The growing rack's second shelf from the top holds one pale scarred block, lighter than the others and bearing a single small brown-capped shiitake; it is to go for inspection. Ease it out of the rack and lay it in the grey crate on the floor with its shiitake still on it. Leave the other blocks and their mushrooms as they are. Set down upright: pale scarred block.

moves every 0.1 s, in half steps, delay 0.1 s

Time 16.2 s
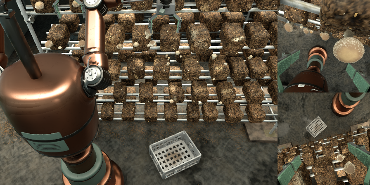C548 R528679529500600500400500504138e441629517 L394665554500600500600500496138e316619515

hold
R500498487496504498500 L491496492500498497500
R500498467490510497500 L478490482503498490500
R498494438479520493500 L458482469505494484500
R495490408473530491500 L440478458508492478500
R489484387465540487500e481530515 L428478452510490474500
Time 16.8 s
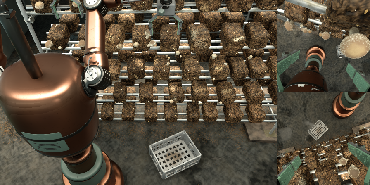C548 R529679523502600493401502511138e440630518 L390664551506600502600494498138e310618513

R486480374462546487500e484532515 L423480453511490471500
R484476371459548486500e488536517 L422486454511490471500
R481472371459550486500e493540518 L423492459511490471500
R474468371459552486500e498544520 L419500461509488473500
R469464372461554485500e502544519 L417504465511488471500
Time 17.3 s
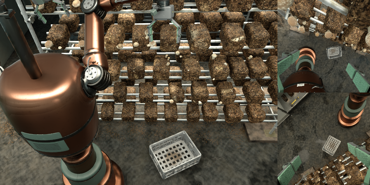C548 R525675497505594466410519540138e436637521 L374661542525596512596474504138e280620502

R460460374459554483500e506542518 L422508472509488475500
R457458376459554483500e511542517 L436510479507490479500
R451456381459556483500e516546518 L457508487505494486500
R449454385462558484500e526548518
R445452390461560482500e536550517
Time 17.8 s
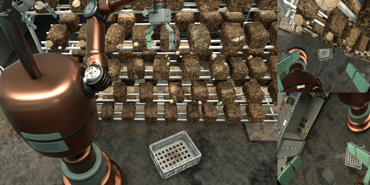C548 R517666471497581441435543563138e437645524 L360662537539590521590458509138e258628486

R439448393461562482500e545548516
R433444397458566482500e551546514 L502498499
R426442401460568481500e566544510
R420438410458570479500e573544506
R418434417457572477500e585542502
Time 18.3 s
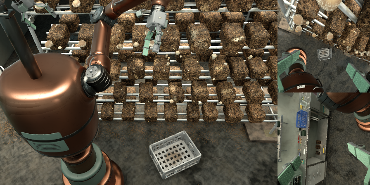C548 R503655449476565428475568569138e446654527 L360662537540589521590458509138e257628485

R412430426457576477500e593534496
R407428435458578475500e601530490
R401426448459578473500e608526482
R397426461458578472500e606518476
R392428478460580471500e605508469
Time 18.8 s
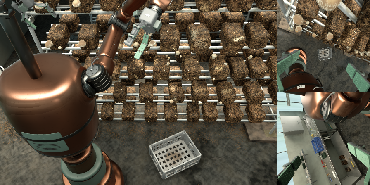C548 R484641435447551432522585547138e465661526 L360662537540590521590458509138e257628485

R389432490460580471500e605500462
R384438504461580469500e602500459
R382446518462578471500e599492451
R380454535464578473500e598496447
R380464548465578474500e611500431
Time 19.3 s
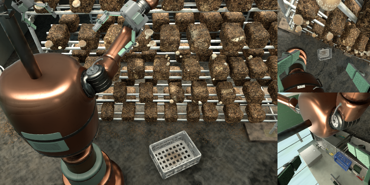C548 R460627434426551455557582500138e486660519 L360662537539590521590458508138e257628485

R383476561467576477500e627508412
R388486571470576478500e622498403
R397498582475574481500e603490405
R403506590479572483500e593476395
R409514598483568485500e575472404
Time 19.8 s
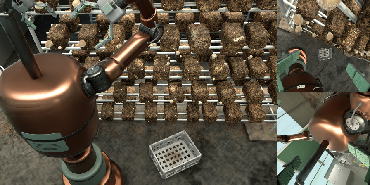C548 R437624448420558486557566451138e508659503 L360662537539590521590458509138e257628485

R416522603487566487500e555464417
R425528606493562488500e533460439
R431534610499558488500e517456454
R437538612501554489500e506454465
R443542613506550488500e496454478
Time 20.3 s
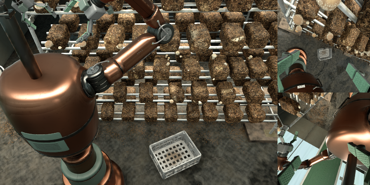C548 R420629470427567516536556426138e519651487 L360662537539590521590458509138e257628485

R450544615513546487500e485454491
R455546616519542485500e478456504
R461548616524536482500
R465550618528530478500
R473552619532524473500
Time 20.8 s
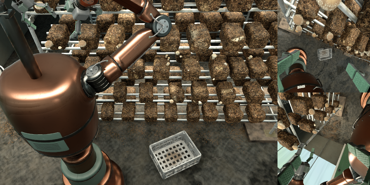C548 R410639494444571543519561423138e516642486 L360662537539590521590458509138e257628485

R482552620537518466500
R492552620538510458500
R505552620541502448500
R519552619539492439500
R534552615537484431500
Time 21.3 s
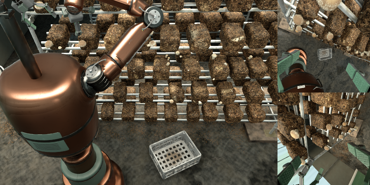C548 R407651520469569565532572439138e507637494 L360662537539590521590458509138e257628485

R549552609531478423500
R566552601523474416500
R578552591512472415500
R591552581504468414500
R597552569495468418500
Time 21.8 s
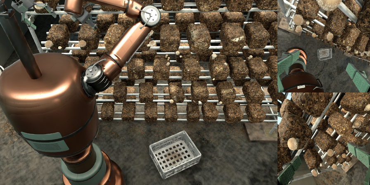C548 R418662542496567574577549460138e505639497 L360662537539590521590458509138e257628485

R598548558488468423500
R587542541487474437500
R568532529487478454500
R542520515491486472500
R521510507
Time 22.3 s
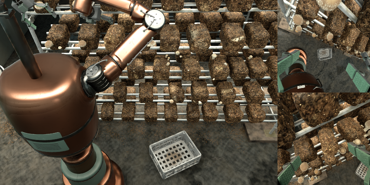C548 R436671552513570570597504477138e511643494 L360662537539590521590458509138e257628485

hold
hold
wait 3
R500504500 L500504500e499512506
R500514500e497526510 L500516500e498536517
R500532500e497550515 L500534500e496564528
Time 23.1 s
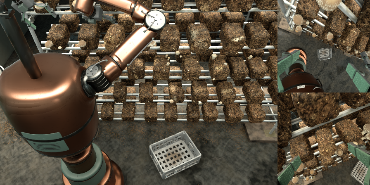C548 R438672553515571569598500479138e512644493 L360662537539590521590458509138e257628485

R500550500e496570521 L498552501e496584534
R501564502e498578520 L500562503e496590534
R500560500e496574518 L500560500e498584530
R500554500e497566515 L502554499e500576523
R500552500e497564515 L502552499e502574522
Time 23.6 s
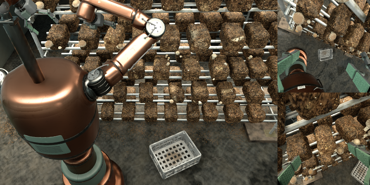C548 R438682553515571569598500479138e511657496 L360673537539590521590458509138e256644491

R500552500e497564515 L500552500e502572522
R500552500e497562515 L500550500e502570522
R500546500e497556512 L498546501e502566519
R499548498e495560514 L502548499e503570520
R500548497e495564516 L500550497e504574525
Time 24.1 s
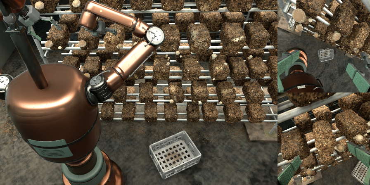C548 R438693553515571569598500479138e511670499 L360683537540589521590458509138e256659496

R500542497e495560516 L500544497e505572526
R502528499e494548515 L500528500e507560525
L499512498e506536518
Le506516511
hold
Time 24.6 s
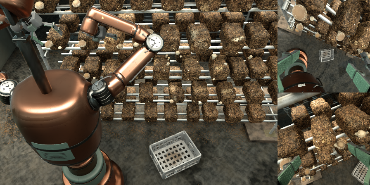C548 R438701553515571569598500479138e510682502 L360691537540589521590458509138e257672501

hold
hold
hold
R505506516e504494492
R509512534e511490484
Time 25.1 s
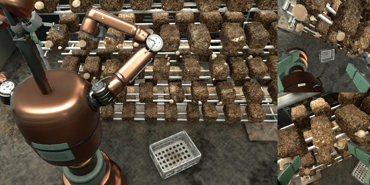C548 R438701553515571569598500479138e510682502 L360691537539590521590458509138e257673501

R516520556e518482474
R520526571e514490479
R523528578e511504489
R523532578500498500500e507520499
R522538577e506530505
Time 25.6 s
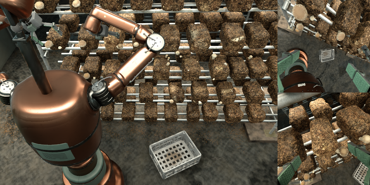C548 R441705564515571569598500479138e512680499 L360691537539590521590458509138e257673501

R519546574e503530508
R517552571
R513558566
R512562561
R514560560e498548517
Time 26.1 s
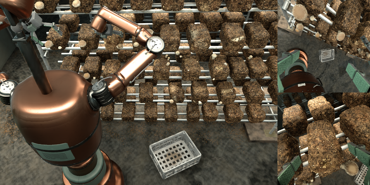C548 R445714579515571569598500479138e513686501 L360691537539590521590458509138e257673501

R512556554
R511548547
R508540537
R505528526
R502518516
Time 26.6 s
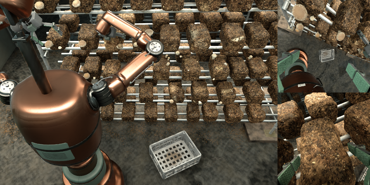C548 R447726591515571569598500479138e512694504 L360691537539590521590458509138e257672501

R502508509
R501504504
hold
hold
R500500497500500500460
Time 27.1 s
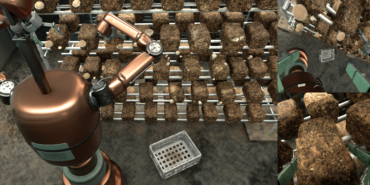C548 R448728593514571569598500480138e512696504 L360691537539590521590458509138e257672501

R500498497500500500460
R500498497500500500460
R500498500500500500460
R500500500500500500460
R500500500500500500460
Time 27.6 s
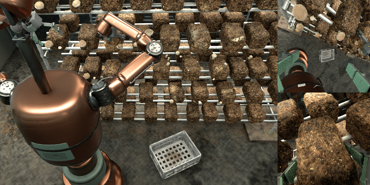C548 R448728593514571569598500480118e512696504 L360691537539590521590458509138e257672501

R500500500502500499490
R500500500500500500490
R500500500500500500490
hold
hold
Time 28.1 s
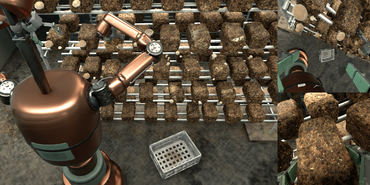C548 R448728593514571569598500480115e512696504 L360691537539590521590458509138e257672501

R500498500
R501496502
R501494502
R501492502
R501490502
R500488500
R500486500
R500482500
R500478500
R500474500
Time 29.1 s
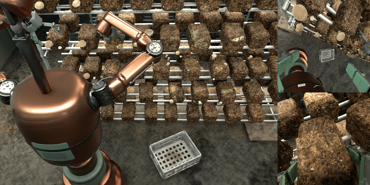C548 R448728593514572568598500480115e512696504 L360691537539590521590458509138e257672501

R499470498
R496470495
R497466492
hold
hold
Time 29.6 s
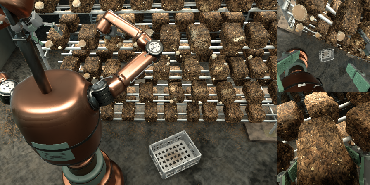C548 R448725594514571569598500480115e512694504 L360691537539590521590458509138e257672501

hold
hold
R498490494502500499500
R498490491
R496488478
R492488463
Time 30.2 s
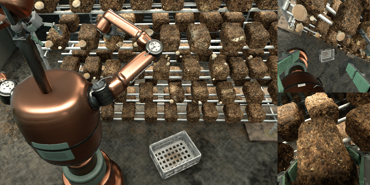C548 R448724593515571569598500480115e512694504 L360691537539590521590458509138e257672501

R487486444 L499498496
R485486431
R482486425
R483488422
R482488418
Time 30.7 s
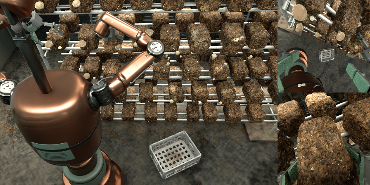C548 R446724583515571569598500480115e514693502 L360691537539590521590458509138e257672501

R481488411
R480486402e509482485
R478486396e506478488
R478486390e503476490
R477486389e498476497
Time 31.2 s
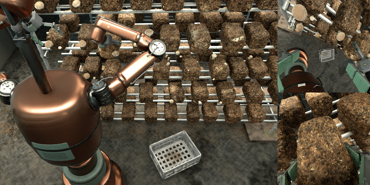C548 R442723565514571569598500480115e516690499 L360691537539590520590458509138e257673501

R477486386e495460494
R485484383497502500500e493440485
R514476388493508501500e509422453
R550466395488518501500e528430428
R584462409486526501500e549452406
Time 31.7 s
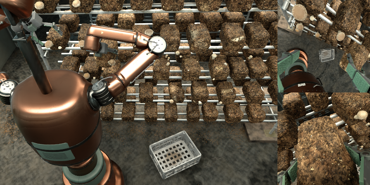C548 R439721542515571569598500479115e515681496 L360691537539590520590458509138e257673501

R606466421484530502500e554474393
R614476432484534502500e560490385
R617484439484536502500e556494376
R620496443486538501500
R621508447488540501500
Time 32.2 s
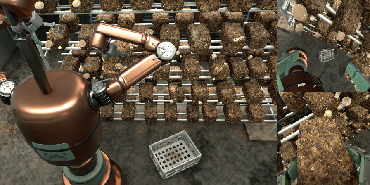C548 R459717526526579556591499459115e526675474 L360691537540590520590458509138e257673501

R620522452491540502500
R615534456491542502500
R612546461493540501500
R604556465494540499500
R598568470497540500500
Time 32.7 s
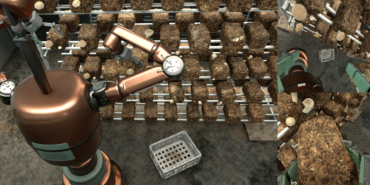C548 R484724517539583541576496435115e533676447 L360691537540590521590458509138e257673501

R592576475499538498500
R585584479500538497500
R579588482499536496500
R572594485501534494500
R566598487501532494500
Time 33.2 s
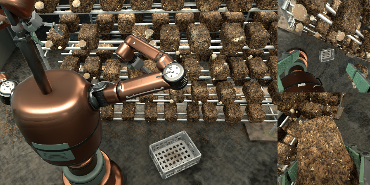C548 R505742513549583528555495417115e533676434 L360691537539590521590458509138e257673501

R561602491502532493500
R555604493502530493500
R550608496502530493500
R546610497502528493500
R542612498501528492500
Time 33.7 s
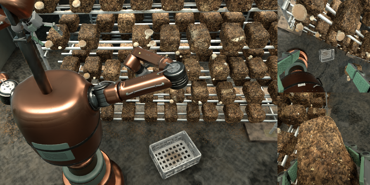C548 R519765511558580516534495406115e535681441 L360691537539590521590458509138e257673501

R540612499503526490500
R536614500501526489500e506572574
R532614503501524489500e500576576
R528616504500524490500e496580576
R525616506501522489500
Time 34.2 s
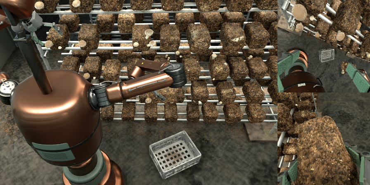C548 R529791511566575505514494401115e537695456 L360691537539590521590458509138e257673501

R524616504501522489500
R522618506500520487500
R521616507500520487500
R518614507500520487500e467596566
R515602506499518488500e466588557
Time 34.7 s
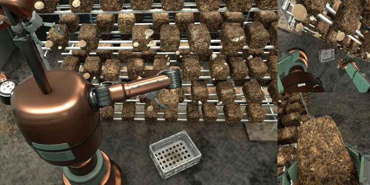C548 R535818513572570494497494400115e534716470 L360691537539590521590458509138e257673501

R511586504500516490500e467574549
R508562504499512493500e475558530
R504542502501508494500e480542520
R500518500e489522511
Re493508508
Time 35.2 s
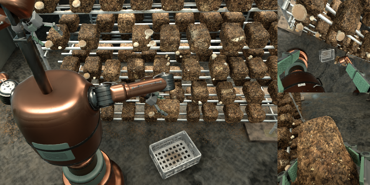C548 R539838515575564485485494401115e528731479 L360691537539590521590458509138e257673501

hold
hold
hold
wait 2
R494488499
R494486499
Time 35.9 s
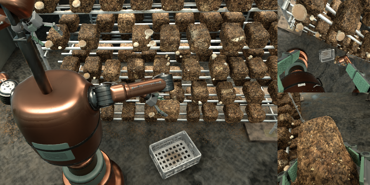C548 R539839514575564485485494401115e527732479 L360691537539590521590458509138e257673501

hold
hold
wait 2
R497492500 L496500498
R496498498e502506499 L496506498e501510504
R496506498499500498500e502516496 L496514498e501520507
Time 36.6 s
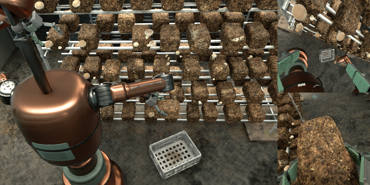C548 R539839515575564485485494401115e527732479 L360691537539590521590458509138e257673501

R494514499e504528495 L497524500e503532510
R496522501e505538494 L497532500e501540512
R496530501e506544495 L497542500e503550513
R496540498e506552495 L497550500e501556514
R497548500e505558496 L497558500e500560513
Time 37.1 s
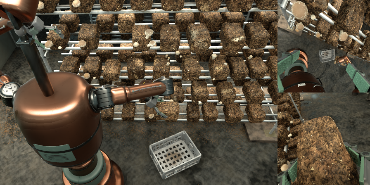C548 R539845514575564484485494401115e528739478 L360698537539590521590458509138e257679503

R497552500e503562498 L497562500e497562512
R497550500e504558499 L496560498e496560511
R496546498e506554501 L496554498e499558511
R496544501e507552499 L496552498e500558513
R497544500e507552499 L496552498e501556514
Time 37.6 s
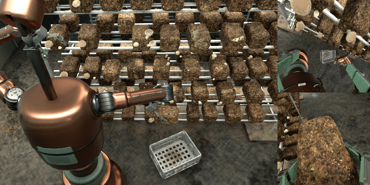C548 R539858514575564484485494401115e528752478 L360710538539590521590458509138e257692505

R497540500e507550499 L497552500497500500500e501554514
R496542498e507550502 L497552500e500554513
R496542498e507552502 L497552500e501556514
R497546500e505554504 L497556500e499560516
R497544500499500498500e505552504 L497554500e499558516
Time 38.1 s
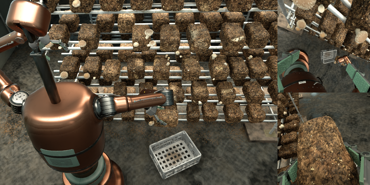C548 R539869514575564484485494401115e530764478 L360722538539590520590458509138e257704508

R497542500e505550504 L498550497e499554516
R496540498e505548504 L498548497e498552514
R496536498e508544504 L498546497e501548514
R497540500e508546504 L497550500e499554516
R496542501e508548504 L497552500e501556517
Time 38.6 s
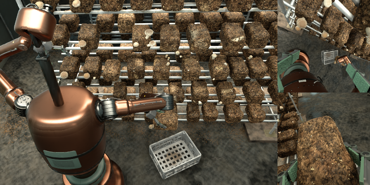C548 R539880514575564484485493401115e531775479 L360733538539590520590458509138e257715511

R496544501e506550505 L497552500e499556518
R496542498e506548505 L497550500e499552516
R497540500e506546505 L496548498e499552516
R497540500e506546505 L496550498e498552517
R497540500e506546505 L496550498e499552518
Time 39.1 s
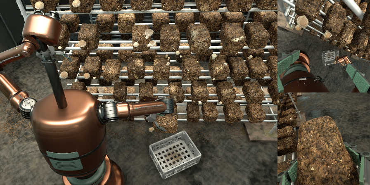C548 R539891514575564484485494401115e532786480 L360744538539590520590458509138e256727515

R497538500e506544505 L499548498e499550518
R496536498e508542507 L499544498e501548517
R496538498e508544507 L499548498e500550520
R497542500e508548507 L496550498e500552520
R497544500e508550507 L496554498e499554521
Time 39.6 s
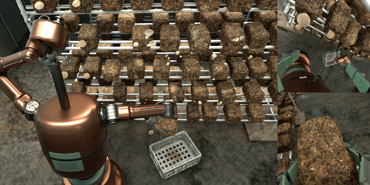C548 R539901514575564484485494401115e533796481 L360754538539590520590458509138e256737519

R498542501e508550507 L498552497e499554521
R497542500e509548508 L498552497e500554523
R497544500e507550509 L498554497e501556524
R497546500e507550509 L498554497e501556524
R497544500e506550508 L497552500e501556524
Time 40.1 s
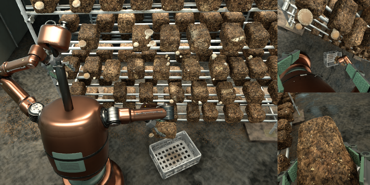C548 R539913514575564484485493401115e535807483 L360765538539590520590458509138e256749523

R498540501e508546507 L498548497e501550524
R496540501e508546507 L498548497e500550523
R496540501e508546507 L496550495e501550524
R496540501e508546507 L498548497e501550524
R497532500e509540505 L498542497e504548525
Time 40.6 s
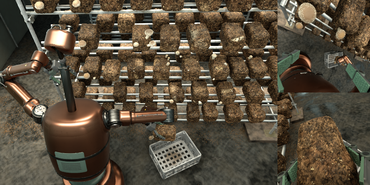C548 R539924514575564484485493401115e536819484 L360776538539590520590458509138e256760528

R498524501e509534505 L498534497e507542525
R498514501e508524501 L496524495502500499500e506532521
R498506501e505520496 L498514494
R498496501502500499500
R497492500
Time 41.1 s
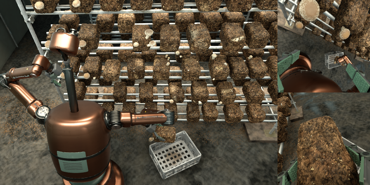C548 R539930515575564484485494401115e537826485 L360782537540589521590458509138e257768533

hold
hold
R505504496
R512520493
R525540486501502502500
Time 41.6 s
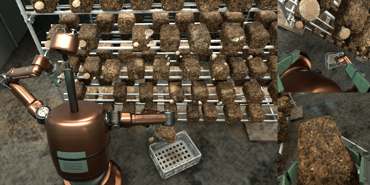C548 R539931514575564485485494401115e537827484 L360782537540589521590458509138e257769533

R534556481
R541566478
R546570477501500502500
R546572477
R546572477502500503500
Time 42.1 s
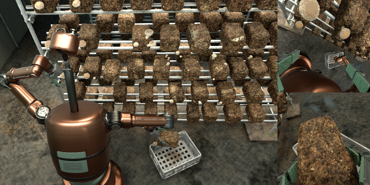C548 R548945510574565484484495401115e536833482 L360782537540589520590458509138e257769533

R546574477
R544576479502500503500
R542576480501500504500
R539576482
R537578486502500506500e477550500
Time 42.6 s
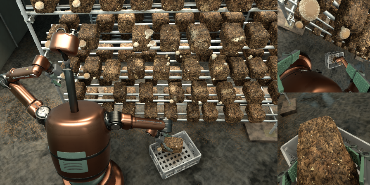C548 R558964506572567485484495401115e533842479 L360782537540589521590458509138e257769533

R533580487502498506500e474552502
R531580491502498509500e472556504
R528578494502498509500e469556506
R522576496502498509500e468556507
R516570495503498508500e466554509
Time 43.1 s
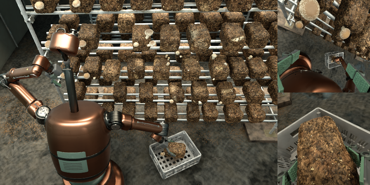C548 R566983503568571485484494401115e527854479 L360782537540589520590458509138e257769533

R509564495505496506500e466552506
R504556495506494505500e467548503
R499548496508494504500e470542503
R495540496508494504500e474536502
R496532498e478530504 L496500498
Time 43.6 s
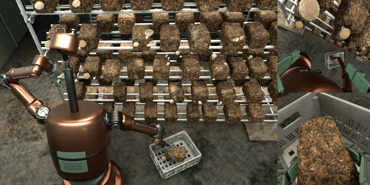C548 R568998502565575490488497401115e519865480 L360782537540589521590458509138e257768533

R496524498504496502500e482526503
R496518498502496503500e485522507
R498514497e487516510
Re491512507
R497502500501498502500
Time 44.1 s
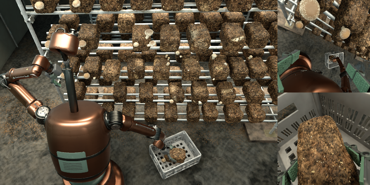C548 R567999501564576494491500400115e513871481 L360782537540589521590458509138e257768532

hold
hold
hold
R500506500501500502523
hold
hold
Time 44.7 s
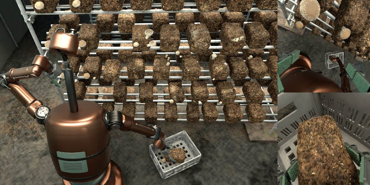C548 R567999501564577494490500400116e513871482 L360782537540589520590458509138e257768532

hold
hold
hold
R497496500
R490482500
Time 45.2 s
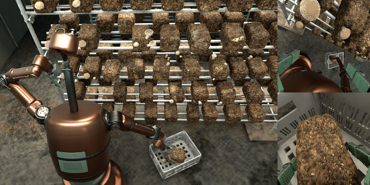C548 R567999501564577494490500400138e512872482 L360783537540589520590458509138e257768532

R481464502
R470444503
R465428504500500503500
R465414504501500507500
R471404502501500514500
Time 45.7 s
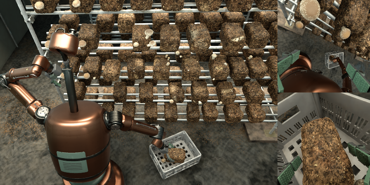C548 R563998502563577494491500400138e520864479 L360782537540589520590458509138e257768532

R478394502502500516500e573386484
R486388501501500514500
R491384502500500510500
R496388501
R498404501
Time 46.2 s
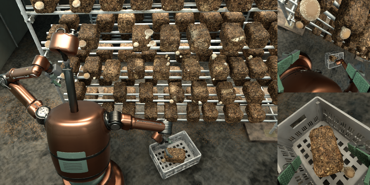C548 R558977502556582495491500400138e534841475 L360783537540589520590458509138e257769533

R500430500500502503500
R500458500
hold
hold
hold
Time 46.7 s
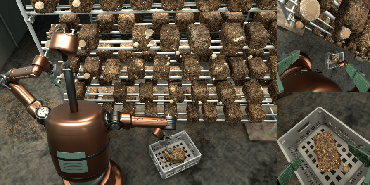C548 R558962502555584495491500400138e539827474 L360782537540589520590458509138e257769533

hold
hold
hold
R503502500
hold
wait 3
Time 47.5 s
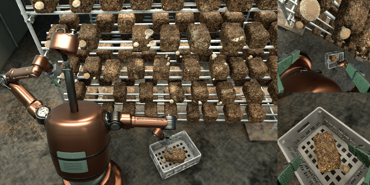C548 R558963502555584495490500400138e539828474 L360782537540589521590458509138e257769533

hold
hold
hold
hold
hold
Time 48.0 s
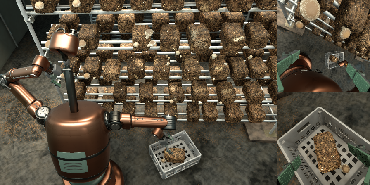C548 R558963502555584495490500400138e539828474 L360782537540589521590458509138e257769533

hold
hold
hold
hold
hold
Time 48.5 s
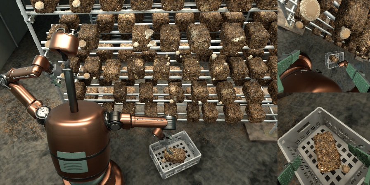C548 R558963502555584495490500400138e539828474 L360782537540589521590458509138e257769533

done
